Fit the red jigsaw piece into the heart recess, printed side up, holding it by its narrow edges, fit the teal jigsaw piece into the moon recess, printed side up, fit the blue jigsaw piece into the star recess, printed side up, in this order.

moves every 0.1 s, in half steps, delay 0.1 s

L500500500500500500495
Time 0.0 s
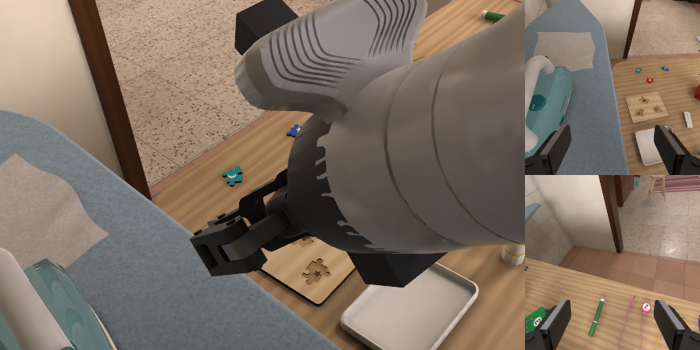C540 R633566535421557522539519590085e667466468 L497565325461568563580492559085e582463305

L498500511495502505500
L498500529486506511488
L499502549477510515500
L498506564471512517500
L498508574471512517493
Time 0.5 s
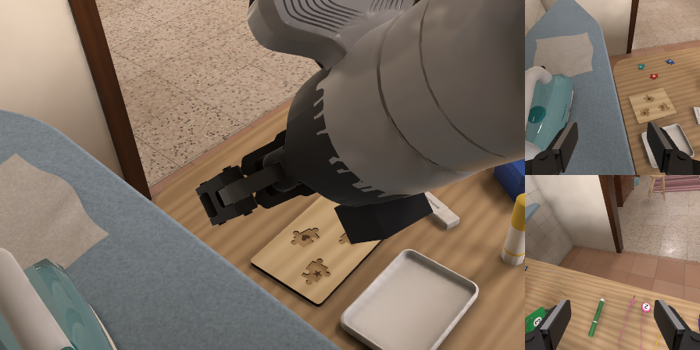C540 R633566535421557522539519590085e667466468 L496566333459572556584506554073e590463306

L499510578473510516500
L499512578473510516493
L499512568478510511500
L500512553483510506500
L499514549483508506500
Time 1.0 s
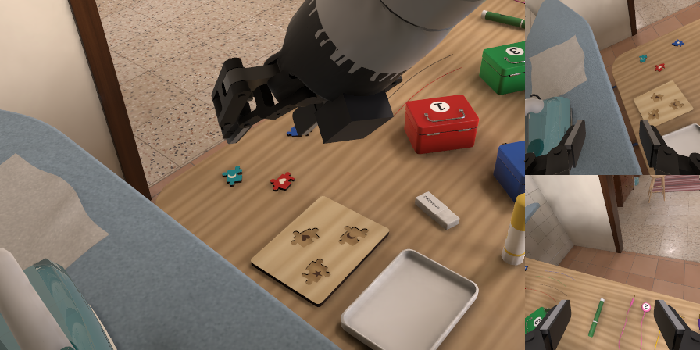C540 R633566535421557522539519590085e667466468 L495569353455578543587527541059e596464303

L499512549485508505492e478496513
L500512539488508503500e477496515
L498510529490506502500e477496509
L499510525492504500500
L499508523494504499500
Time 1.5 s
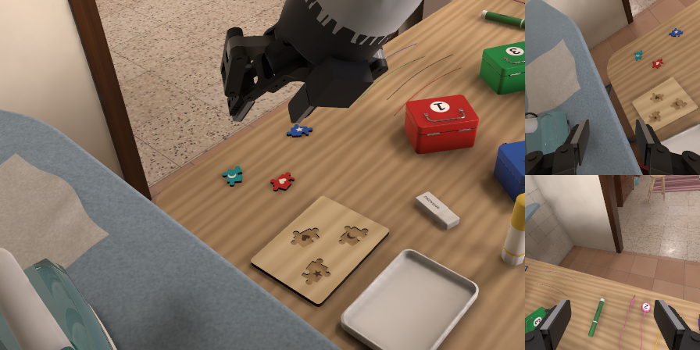C540 R633566535421557522539519590085e667466468 L495572363456582537589534532051e590463305

L499510523494506499500
L501512522494506499500
L499510523494504499500
L499510523492504500493
L499512525492506500500
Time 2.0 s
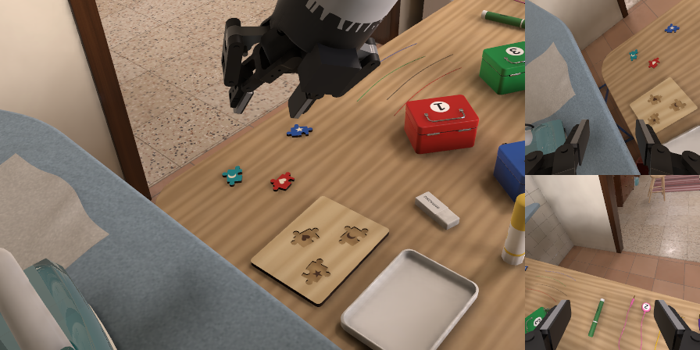C540 R633566535421557522539519590085e667466468 L495575370458585533590535525051e581463305

L500514529494508499500
L500516529493508497500
L498516529491508498500
L498518529491508498500e452504517
L500518529492506500500
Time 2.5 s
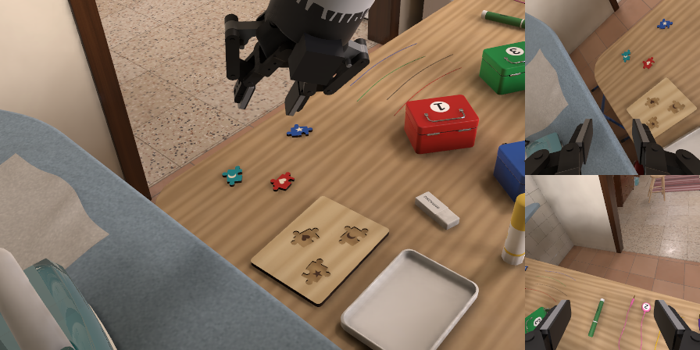C540 R633566535421557522539519590085e667466468 L494580378462588529592535515044e566463304

L500528539489510498500
L499546560482518494500
L500564572477524491500
L498574574477526489500
L499580570479526488500
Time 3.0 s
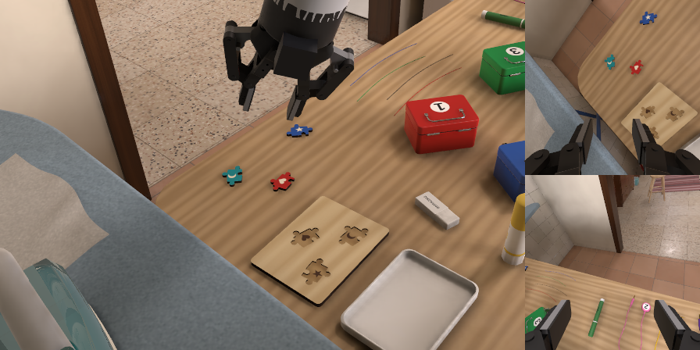C540 R633566535421557522539519590085e667466468 L494592393471594521595530495044e544468316

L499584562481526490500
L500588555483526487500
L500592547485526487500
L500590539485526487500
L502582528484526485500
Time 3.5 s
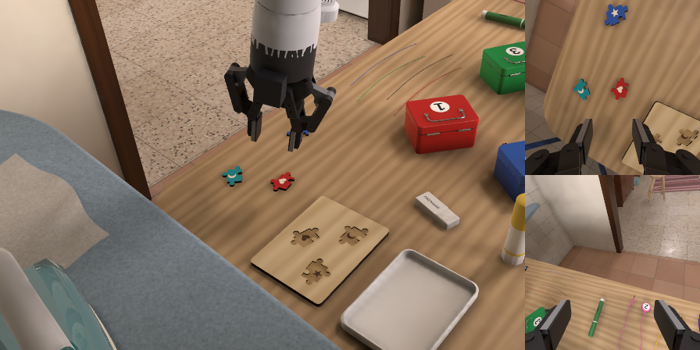C540 R633566535421557522539519590085e667466468 L494617408487599509593515466044e517487338

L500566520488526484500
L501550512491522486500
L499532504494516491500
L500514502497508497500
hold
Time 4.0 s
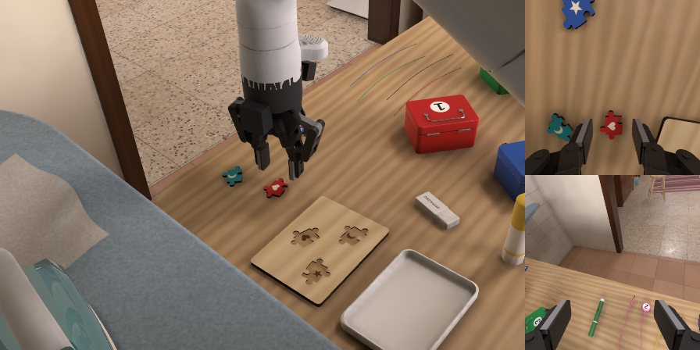C540 R633566535421557522539519590085e667466468 L494631412500600500585500448044e503505348

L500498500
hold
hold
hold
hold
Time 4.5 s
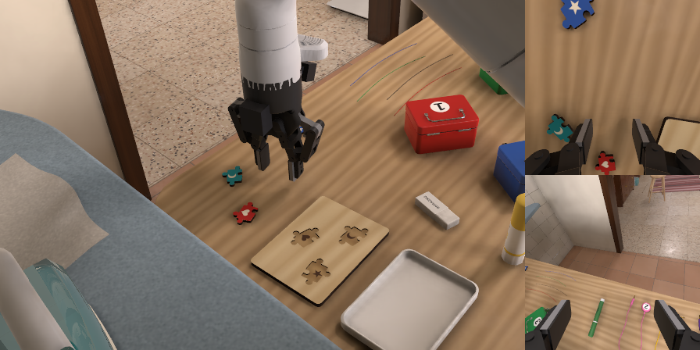C540 R633566535421557522539519590085e667466468 L494631412500600500585500448044e503506348

hold
hold
L500492500
L497486497500498500500
L481484480500490500500
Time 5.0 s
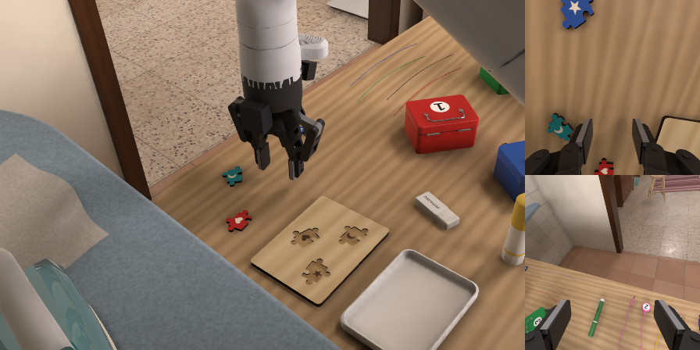C540 R633566535421557522539519590085e667466468 L494630412500600500585500448044e503505348

L466490458500480498500
L463508453500474500500
L473526463500476500500
L487528480500486500500
L492520492
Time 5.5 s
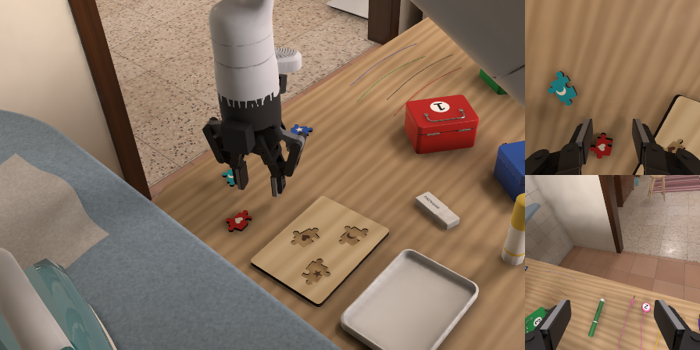C540 R633566535421557522539519590085e667466468 L487631403500600500593500463044e502503342

L500510502
L500508500
hold
hold
hold
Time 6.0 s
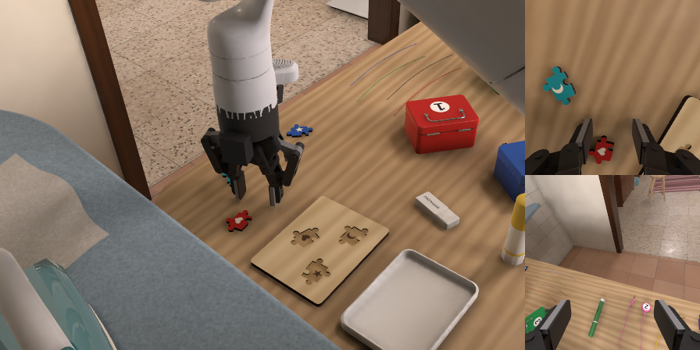C540 R633566535421557522539519590085e667466468 L486634402500600500594500465044e501505343

L500492500
L497484497500502500500
L484472481500510500500
L471472463500520498500
L467498460500526500500
L473532469500524500500
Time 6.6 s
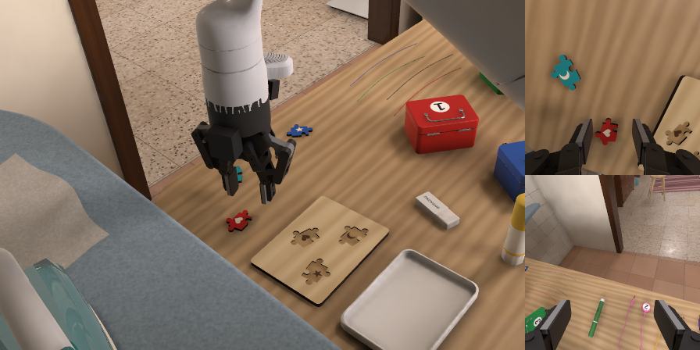C540 R633566535421557522539519590085e667466468 L483629398500600500591500458044e500502337

L488538482500514498500
L494522493
L500510500
L500508498
L500504500
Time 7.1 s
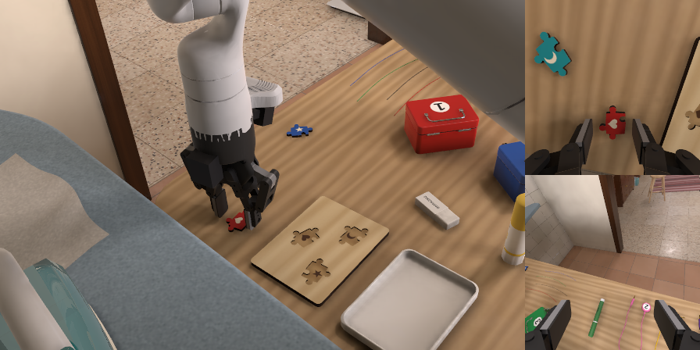C540 R633566535421557522539519590085e667466468 L479635394500600500585500447044e496506335

hold
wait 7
L500500500500500500484
hold
hold
hold
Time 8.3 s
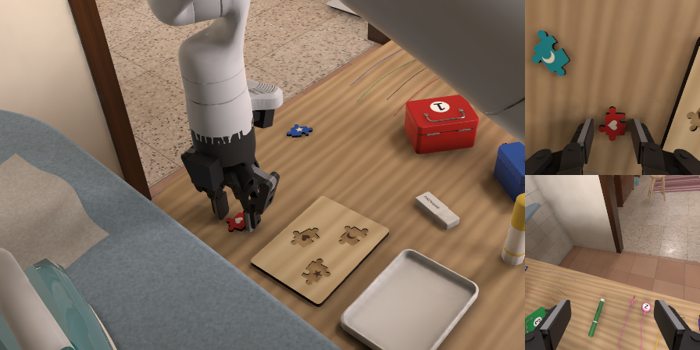C540 R633566535421557522539519590085e667466468 L479636394500600500585500448034e496506335

L500500500500500500495
hold
hold
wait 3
L500494500
L502486500500502500500
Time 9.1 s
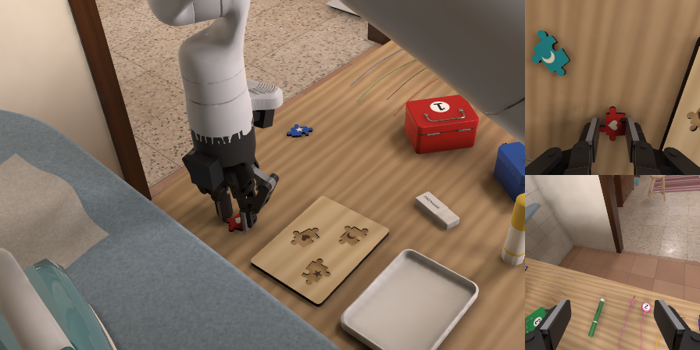C540 R633566535421557522539519590085e667466468 L479636394500600500585500448029e496506335

L505472497500510500500
L516464490500518500500
L533460480500524500500
L551466470500530500500
L560478466500534500500
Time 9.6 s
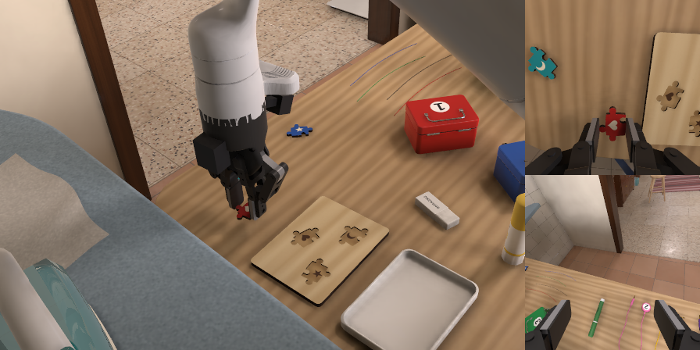C540 R633566535421557522539519590085e667466468 L485627390500600500576500435029e499501331

L560490466500534498500
L551500472500528498500e507486476
L536504478500522500500
L520504489
hold
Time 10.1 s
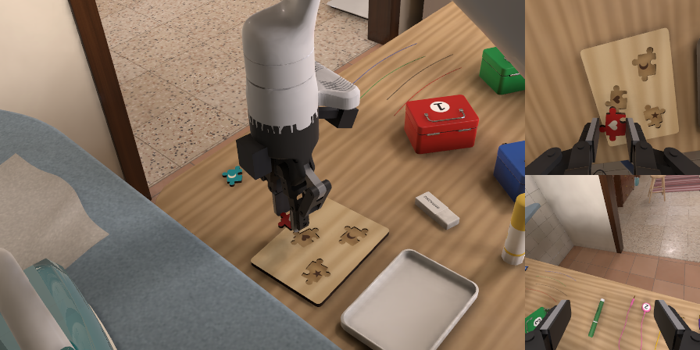C540 R633566535421557522539519590085e667466468 L498626383500600500556500417029e503494324

L500500500500500498500
hold
hold
L507510503
L511522506
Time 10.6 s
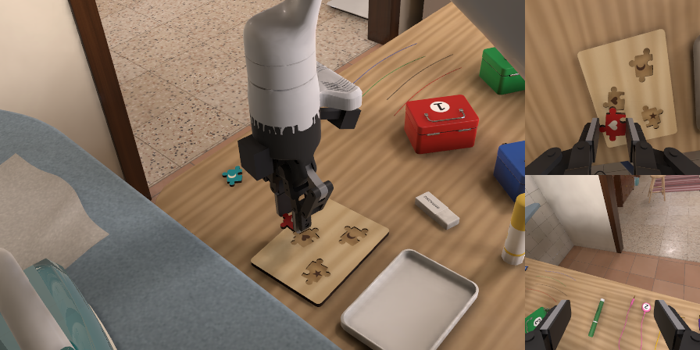C540 R633566535421557522539519590085e667466468 L498626383500600500556500417029e503494323

L513532505500498500500
L511530506
L509524502
L502514502
L500508502
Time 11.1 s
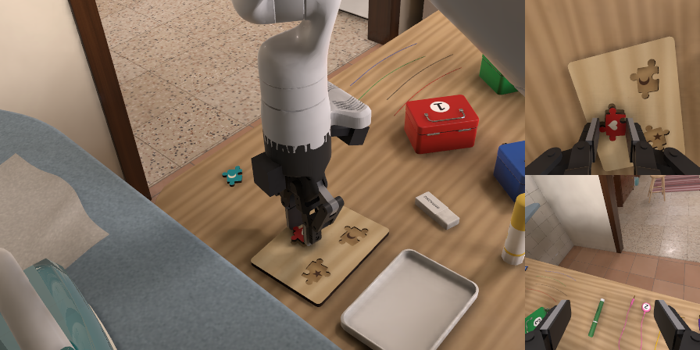C540 R633566535421557522539519590085e667466468 L501633384501600500557500418029e502497328

L500506500
L500504500
L500504500
hold
hold
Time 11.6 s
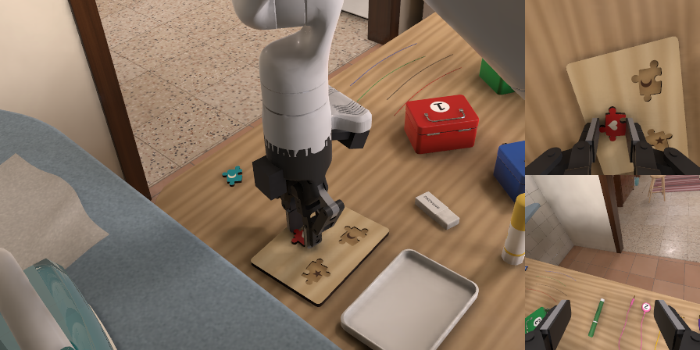C540 R633566535421557522539519590085e667466468 L501634384500600500557500418029e501498329

L498502500
L496500501
L496500499
L499500496500500500504
hold
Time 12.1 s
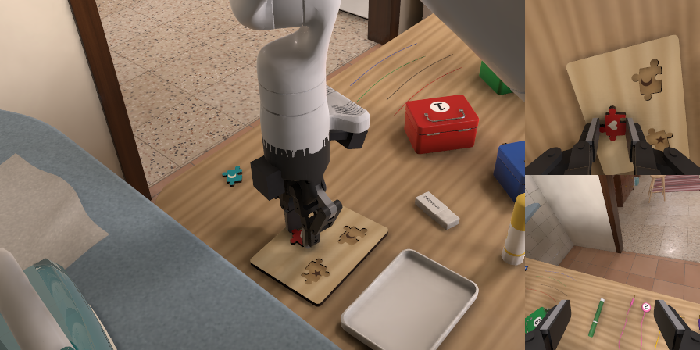C540 R633566535421557522539519590085e667466468 L501634384500600500557500418029e501498329

L504500499
L504500501
L503500503
hold
L499500504
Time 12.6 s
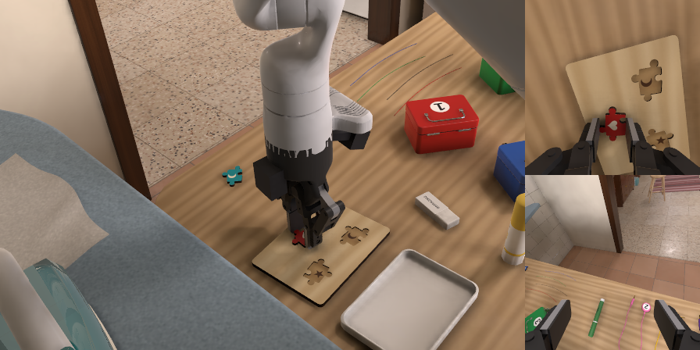C540 R633566535421557522539519590085e667466468 L501634384500600500557500418029e502498329

L497500503
L496500501
L499500496
L501502496
hold
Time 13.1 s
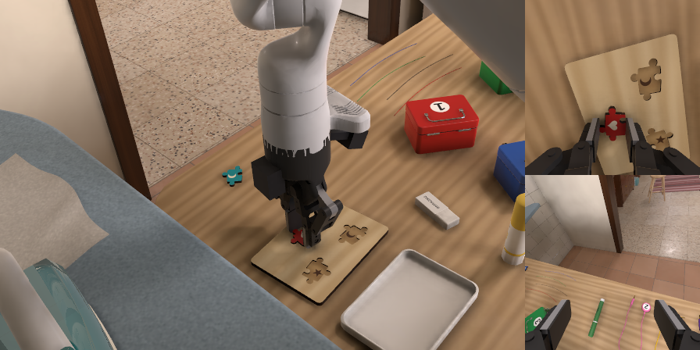C540 R633566535421557522539519590085e667466468 L501635384501600500557500418029e501498329

hold
L500500500500500500510
L500500500500500500509
hold
hold
hold
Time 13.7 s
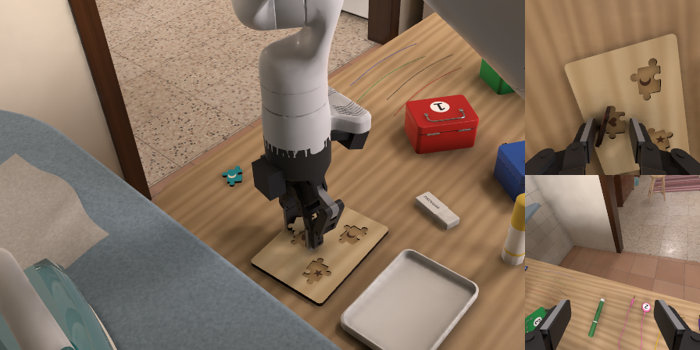C540 R633566535421557522539519590085e667466468 L501634384500600500557500418038e502498329

hold
hold
hold
L502498498500490500506
L503498495500482500500
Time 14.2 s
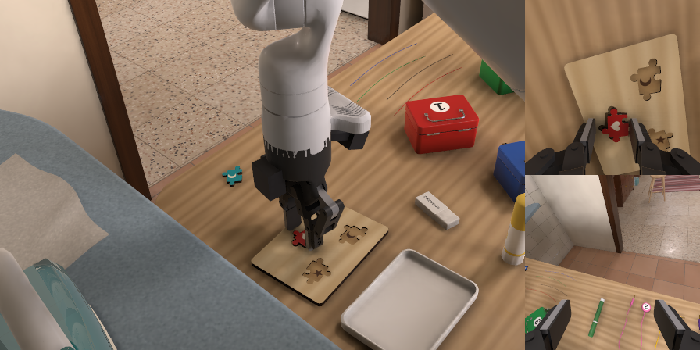C540 R633566535421557522539519590085e667466468 L501635384500600500558500418038e501498329

L502498498500488500500
hold
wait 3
L502500500500500500484
hold
L500500500
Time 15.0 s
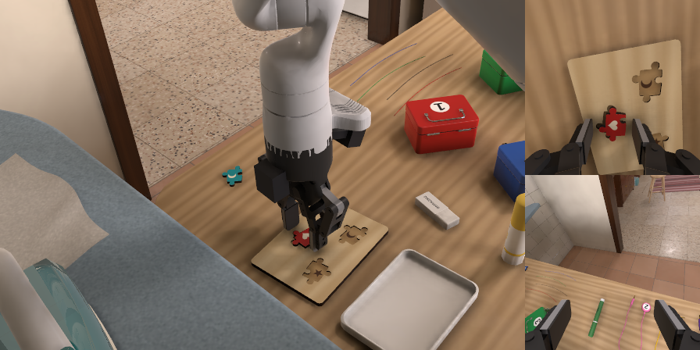C540 R633566535421557522539519590085e667466468 L502634384500600500563500423044e503497330

hold
hold
L500500500500500500495
hold
hold
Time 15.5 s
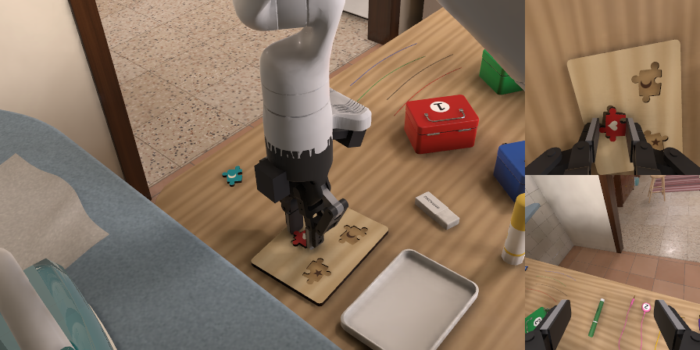C540 R633566535421557522539519590085e667466468 L502634384500600500563500423029e503497330

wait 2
L500494500
L500486500
L493478497500504500500
L484476493500508500500
L479476488500510500500
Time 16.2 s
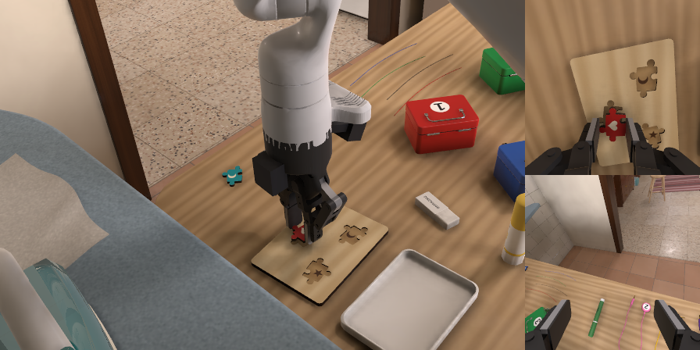C540 R633566535421557522539519590085e667466468 L501631383500600500562500421029e503495328

L481482490500510500500
L489490494
hold
hold
hold
L508510507
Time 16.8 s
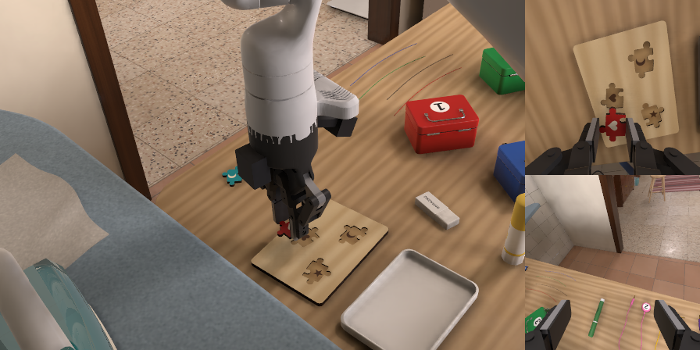C540 R633566535421557522539519590085e667466468 L497627381500600500557500418029e503494323

L517518511
L519522512
L513522512
L510520506
L505514503
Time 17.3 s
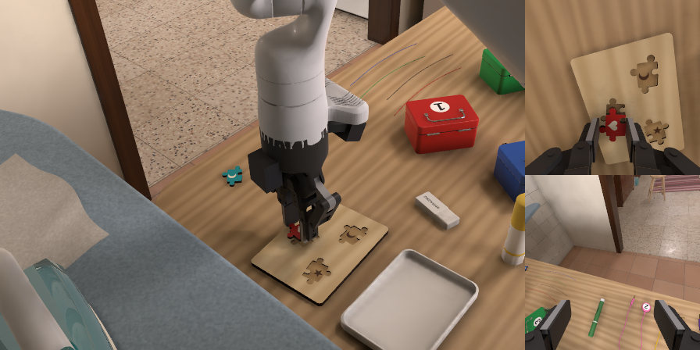C540 R633566535421557522539519590085e667466468 L500631384500600500558500418029e503496328

L500508502
hold
L500502500
L500504500
hold
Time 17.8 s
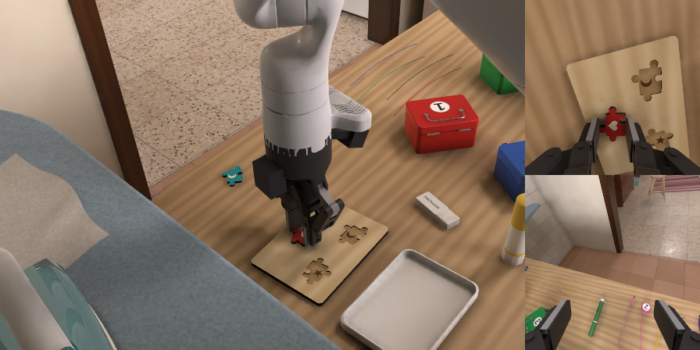C540 R633566535421557522539519590085e667466468 L501634384500600500557500418029e502497330

hold
L500500500500498500510
L500500500500498500509
L500500500500500500500
hold
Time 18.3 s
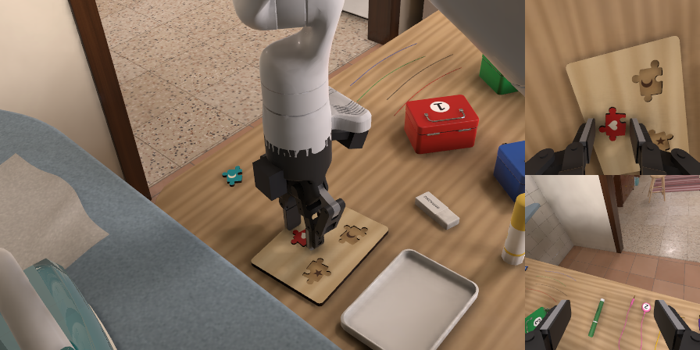C540 R633566535421557522539519590085e667466468 L501635384500600500558500419038e502498330

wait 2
L500494500
L498486500500498500500
L493474508500488500500
L486468520500478500503
L473468537500466500500
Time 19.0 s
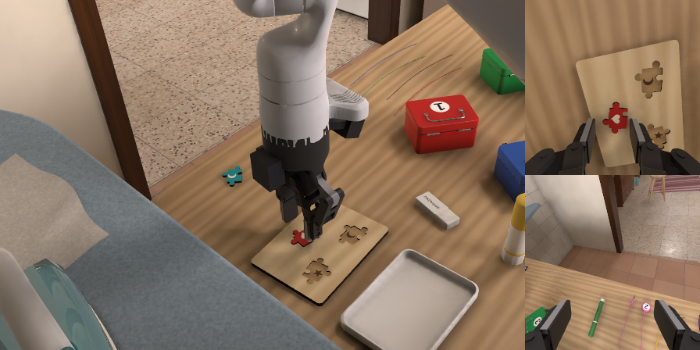C540 R633566535421557522539519590085e667466468 L500630386500600500563500422038e503496329

L462472551500458500506
L453480564500452500500e492522539
L447490573498448498500
L443504574498448498500
L445516576500448500500
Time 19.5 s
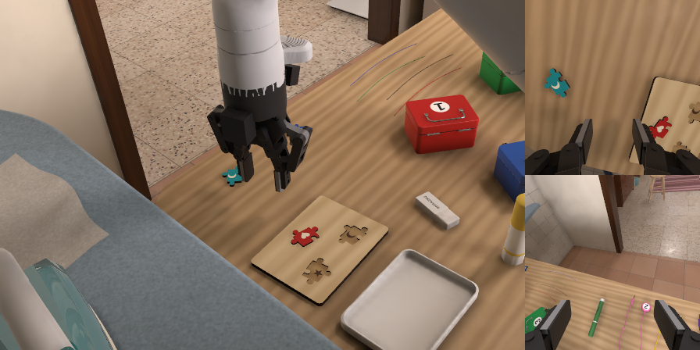C540 R633566535421557522539519590085e667466468 L488625402501600500590499457044e503499337

L453526564500450502500
L461530554500456502500
L472532539500464502500
L482530522500472502500
L490524512502486502500
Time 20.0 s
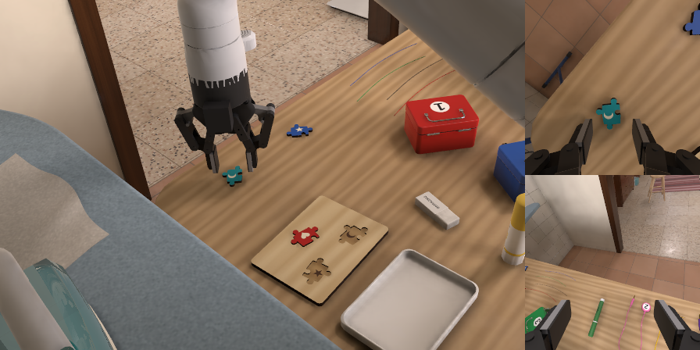C540 R633566535421557522539519590085e667466468 L477632417501600499600499498044e501512353

L495516503
L500510500
L500506500
hold
L500500500
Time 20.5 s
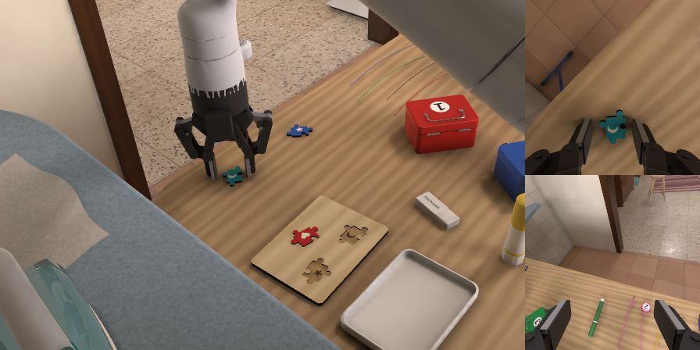C540 R633566535421557522539519590085e667466468 L476636418500600500600500501044e500515355

hold
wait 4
L500500500500500500483
hold
hold
hold
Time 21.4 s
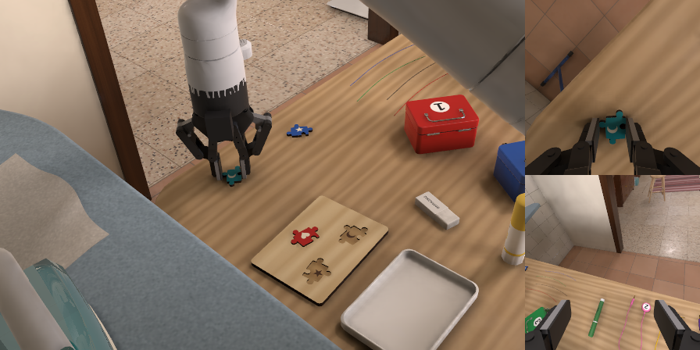C540 R633566535421557522539519590085e667466468 L476636418500600500600500501029e500514355

L500500500500500500495
hold
hold
L500494500
L502486498500500500504
L507474492500508500500
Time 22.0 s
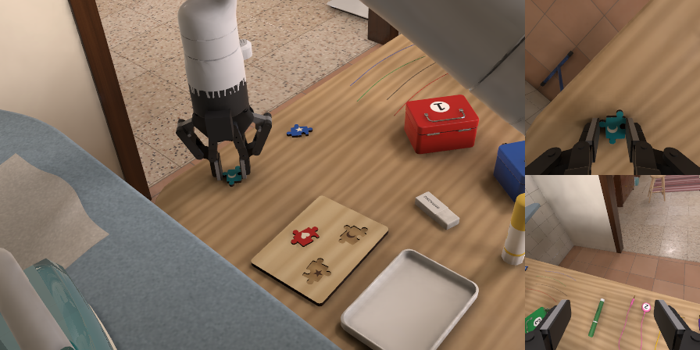C540 R633566535421557522539519590085e667466468 L476636418500600500600500501029e500514355

L515470484500516500500
L530468471500524500500
L544472458498530500500
L554476447500534500500
L561480441500538498500
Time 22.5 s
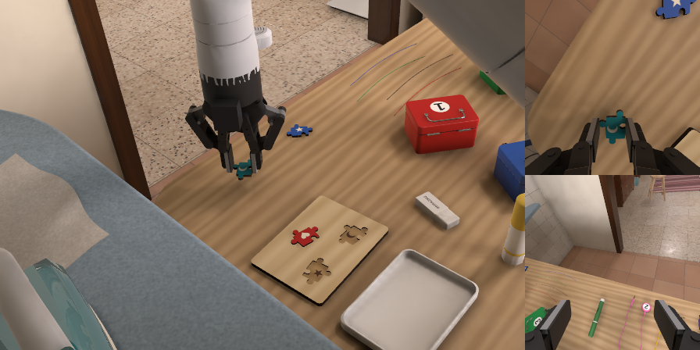C540 R633566535421557522539519590085e667466468 L483628411499600500599501483029e503505348

L563486435500538498500e513458446
L566492436500538498500e513464450
L566500436500538500500e515466456
L564502439500538500500
L559506442500536498500
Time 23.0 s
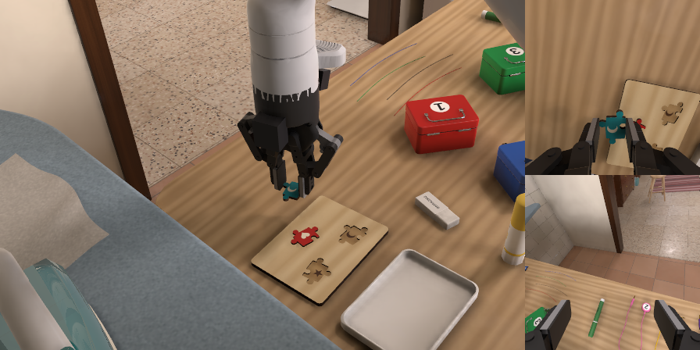C540 R633566535421557522539519590085e667466468 L500625394499600500586501449029e508493335

L548508450500532498500
L536512461498526498500
L527512474500520500500
L515508486500510500500
hold
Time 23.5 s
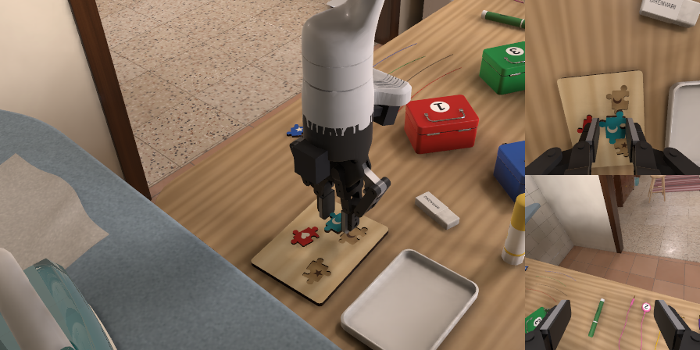C540 R633566535421557522539519590085e667466468 L513627382500600500568500427029e511489329

hold
L508508508
L513516513
L516522515
L513522512500498500500
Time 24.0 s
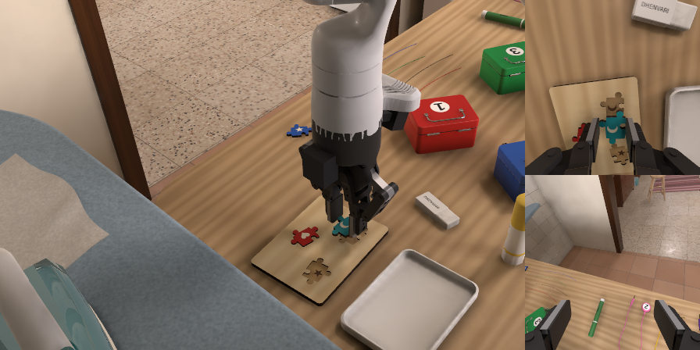C540 R633566535421557522539519590085e667466468 L515629383500600500567500426029e511490332

L510518506
L503514503
L500508502
L500504500
L500504500
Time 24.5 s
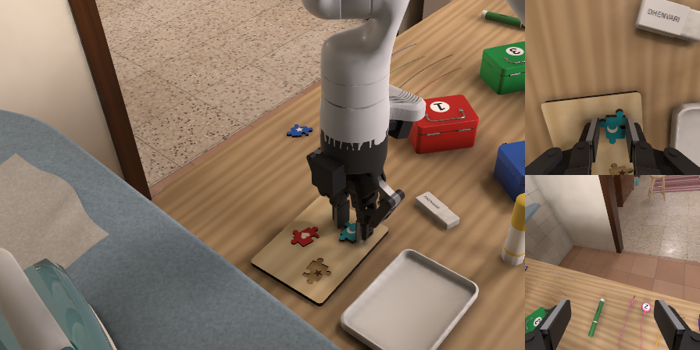C540 R633566535421557522539519590085e667466468 L517634385500600500568500427029e510492337

hold
hold
hold
L500500500500500500510
L500500500500500500509
hold
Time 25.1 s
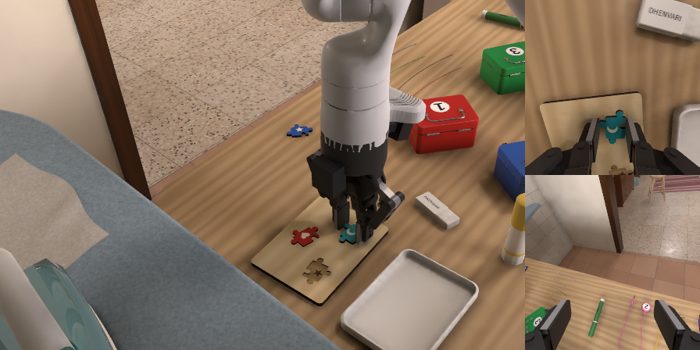C540 R633566535421557522539519590085e667466468 L517634385500600500568500427029e510492337

hold
hold
hold
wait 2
L500494500
L498486502500498500500
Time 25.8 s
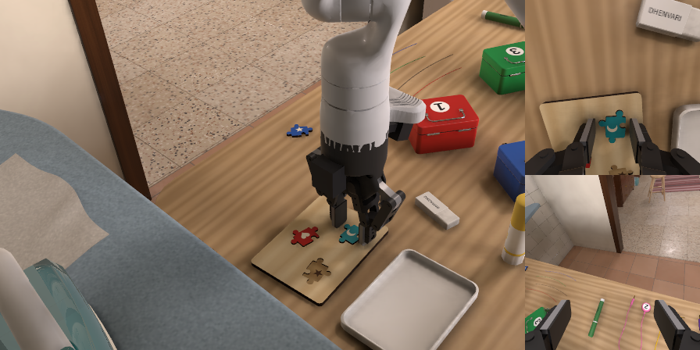C540 R633566535421557522539519590085e667466468 L517634385500600500568500427038e510492337

L496478509500482500500
L496476519500464500503
L492474537500448500500
L487474550500436500504
L484480557500432500500
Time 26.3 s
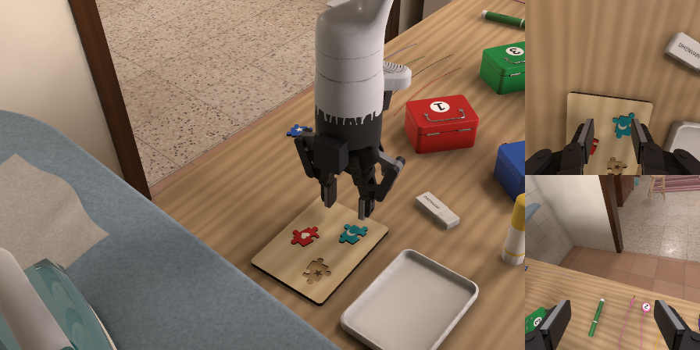C540 R633566535421557522539519590085e667466468 L516629389500600500584500446041e514489338

L485486561500432500500
L485492561500430500500e533504556
L485494563498430500500e552500570
L484496565500432500503e562504576
L484498567500430500500e564510578
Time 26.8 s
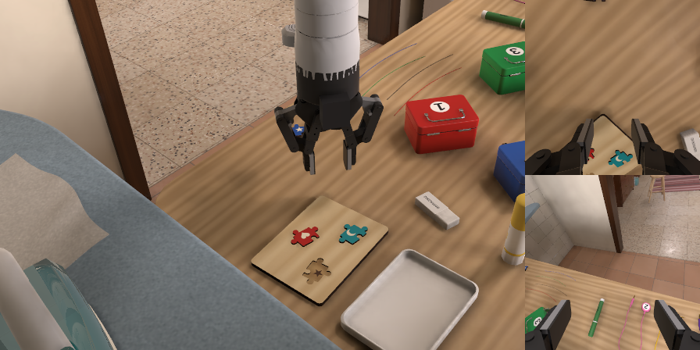C540 R633566535421557522539519590085e667466468 L511625408500600500598500518045e523490352

L482502566500430502500e562518578
L484504565500430502500e562526578
L484506565500430502500e560536579
L485512563500430500500e559546579
L484516565500430500500e559556579
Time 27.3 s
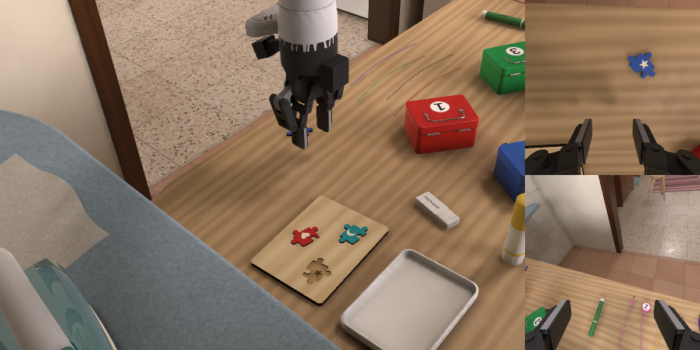C540 R633566535421557522539519590085e667466468 L506626426500600500565500576045e540496373

L482520559500432502500e554566576
L485522554500434502500e548568569
L488524546500438502500e535566556
L491524533500448500500e519552539
L495522522500464500500e505534521
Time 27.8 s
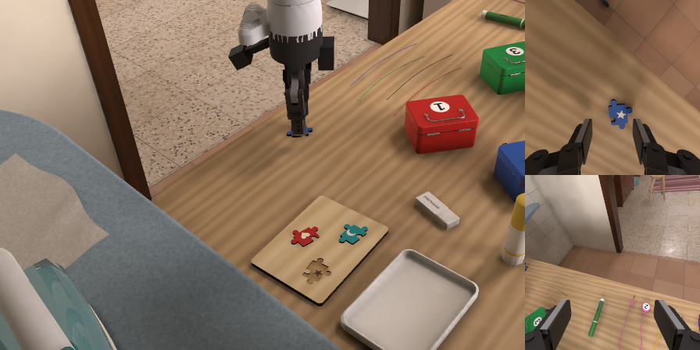C540 R633566535421557522539519590085e667466468 L503631440500600500511500599045e553513393

L495520507500484500500e498518511
L498516500500496500500e499508504
L498508498
L500504500
hold
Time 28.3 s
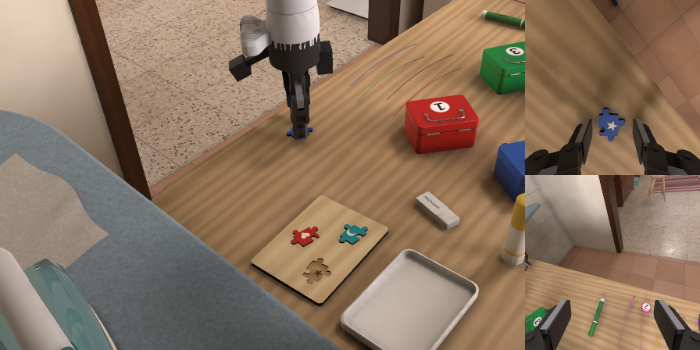C540 R633566535421557522539519590085e667466468 L502635443500600500494500600045e554519396

hold
hold
L500500500500500500483
hold
hold
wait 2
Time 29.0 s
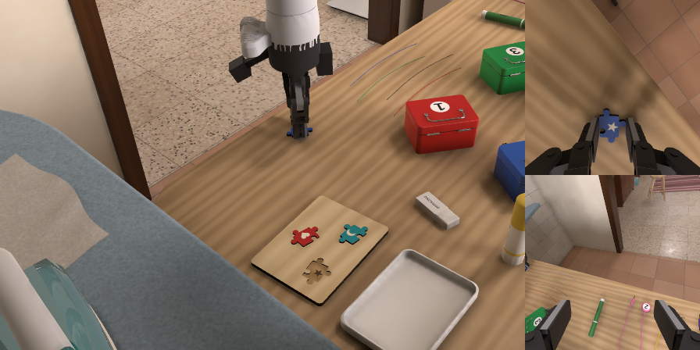C540 R633566535421557522539519590085e667466468 L502636443500600500494500600029e553519396

L500500500500500500495
hold
hold
hold
L500500500500500500504
hold
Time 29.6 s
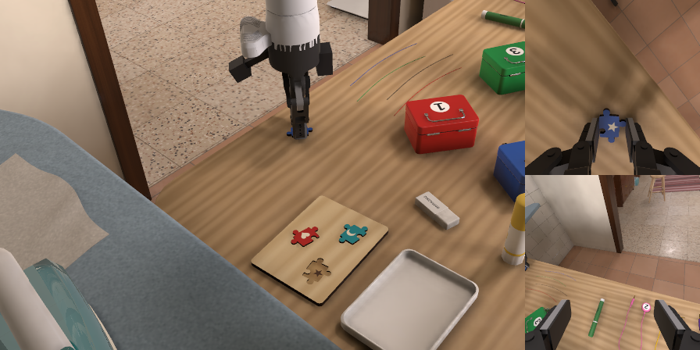C540 R633566535421557522539519590085e667466468 L502636443500600500494500600029e553519396

hold
L500494500
L500486498500502500500
L499476488500516502500
L500472471500532500500
L500472453500546500500e480440457
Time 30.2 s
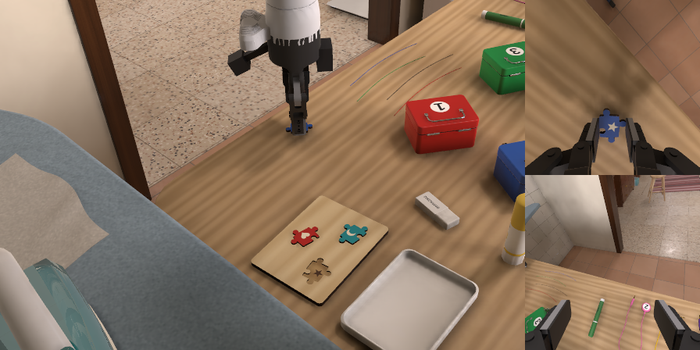C540 R633566535421557522539519590085e667466468 L502632441500600500503500600029e554517395

L500476434500554500500e459426435
L500478424500560498500e446422422
L502480418500564498500e438430413
L501484414500566500500e434438406
L501490414500566500500e434448404
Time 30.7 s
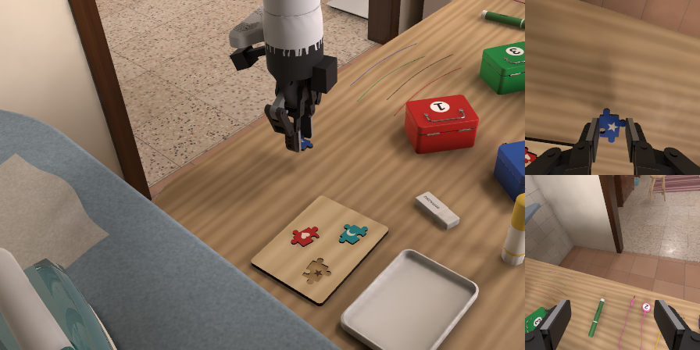C540 R633566535421557522539519590085e667466468 L502626421500600500556500583029e543498377

L501492414500564498500e434460404
L501494414500564498500e433470402
L499496414500564498500e435478400
L501498414500566498500e437486399
L501500414500566498500e438494395
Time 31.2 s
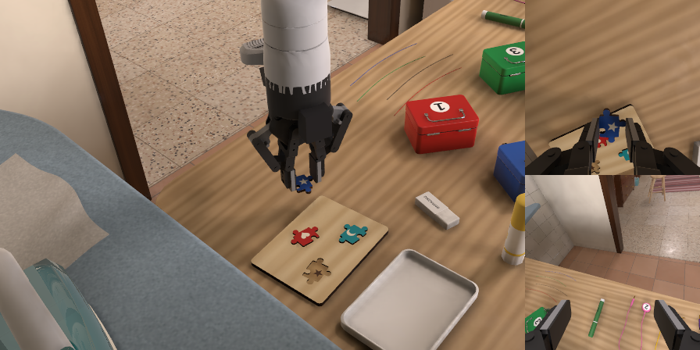C540 R633566535421557522539519590085e667466468 L502625397500600500595500532029e525488350

L501504412500564498500e438504395
L499506414500564498500e442510394
L499508422500560498500e458510411
L499508433500556500500e476506429
L500510443500550500500e484504448
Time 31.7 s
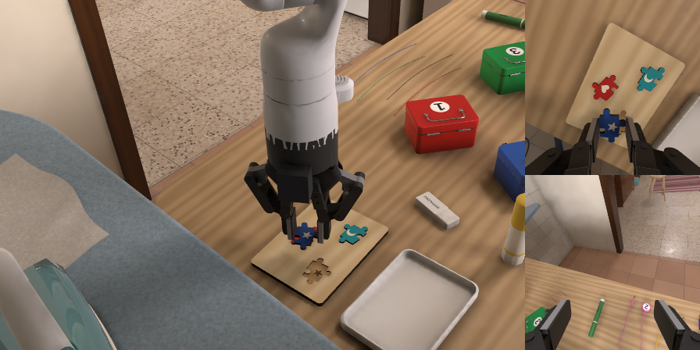C540 R633566535421557522539519590085e667466468 L502625376500600500597500477029e510488323

L500512455500540498500
L500508473500524498500
L502504489498510500500
hold
hold
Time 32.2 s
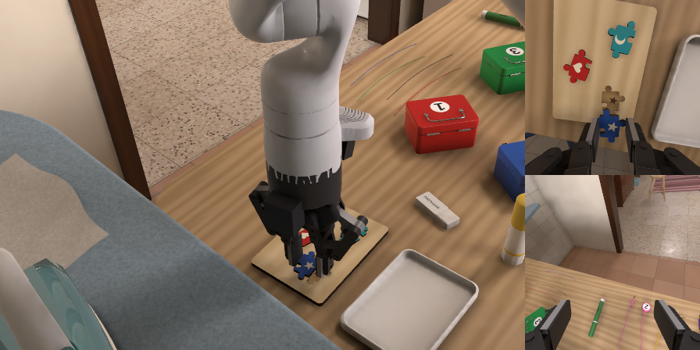C540 R633566535421557522539519590085e667466468 L502628366500600500585500447029e507489313

L504506507
L510516516502500500500
L512522518500502500500
L509522512
L506518509
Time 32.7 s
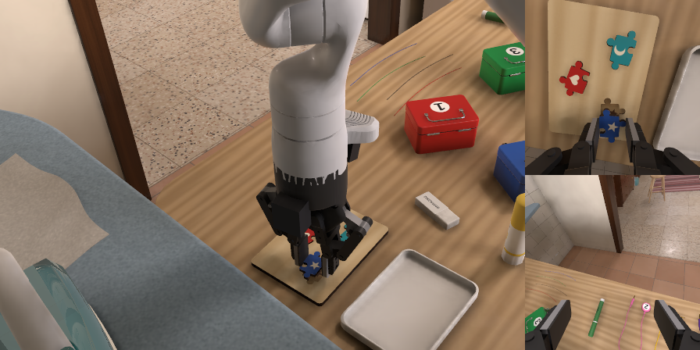C540 R633566535421557522539519590085e667466468 L504631369500600500585500447029e506491318

L503514503
L500508502
L502504500
L502504500
hold
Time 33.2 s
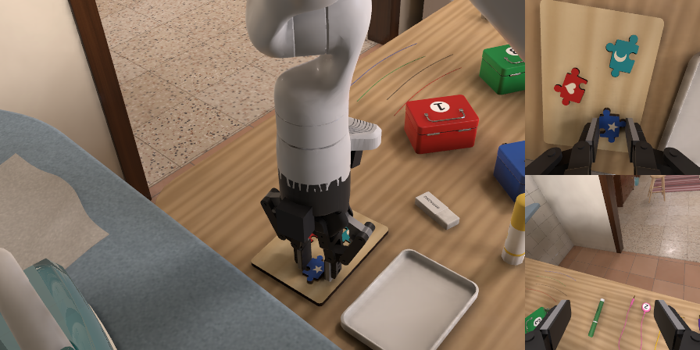C540 R633565535421557522539519590085e667466468 L505634369500600500585500447029e505492321

hold
hold
L498500500500500500510
L498500500500500500509
hold
hold
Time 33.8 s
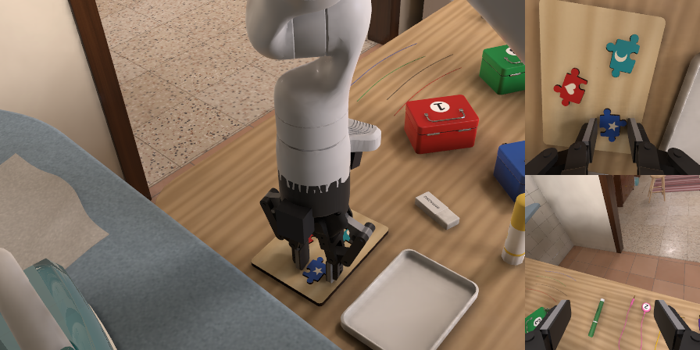C540 R633566535421557522539519590085e667466468 L505634369500600500585500447039e505493321

hold
hold
L500494500
L500484500502500502519
L498464500506500507500
L498446502510500510540
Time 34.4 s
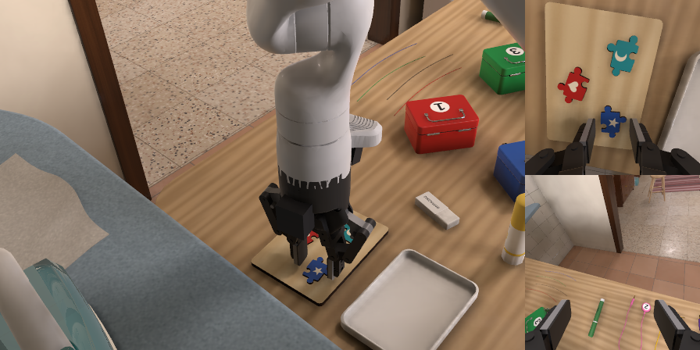C540 R633566535421557522539519590085e667466468 L505632369499600501585501447039e506491320

L493428508516500515540
L490422508516500519500
L485422514519500520500
L483430516518500518500
L483444514516500517500
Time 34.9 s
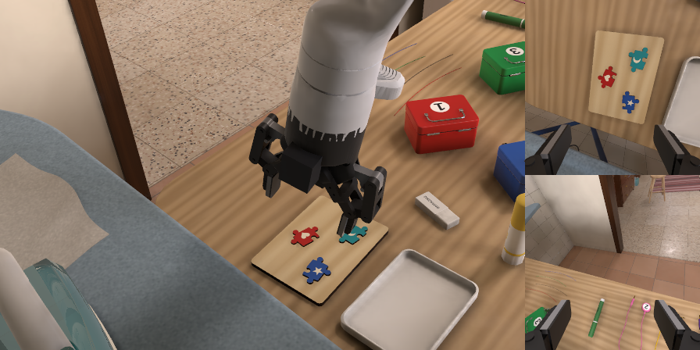C540 R633566535421557522539519590085e667466468 L502612372482597516583524449085e525476310

L486460511513500513500
L491478506508500508500
hold
L500500500
L500500502
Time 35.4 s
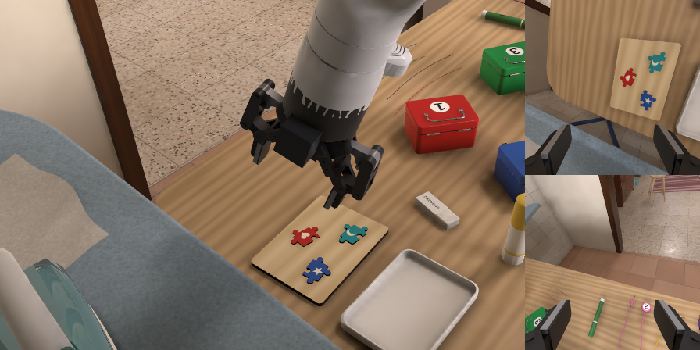C540 R633566535421557522539519590085e667466468 L500604374474594523580535451085e537470306

hold
hold
hold
hold
hold
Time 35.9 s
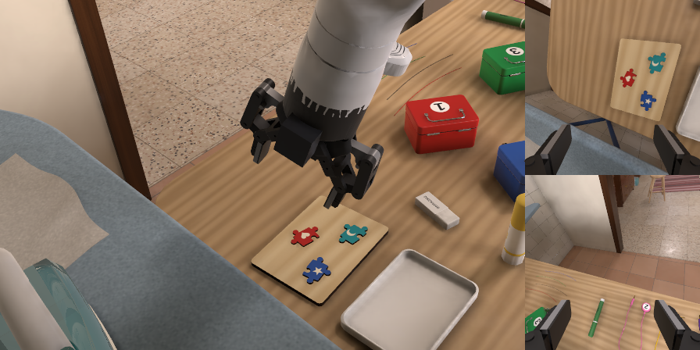C540 R633566535421557522539519590085e667466468 L500604374474594523580535451085e537470306

hold
hold
hold
hold
hold
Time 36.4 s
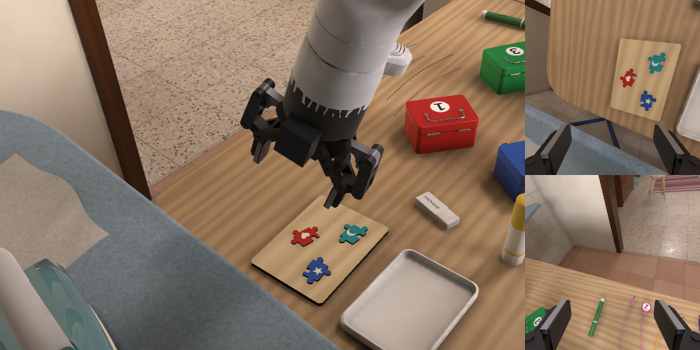C540 R633566535421557522539519590085e667466468 L500604374474594523580535451085e537470306

done
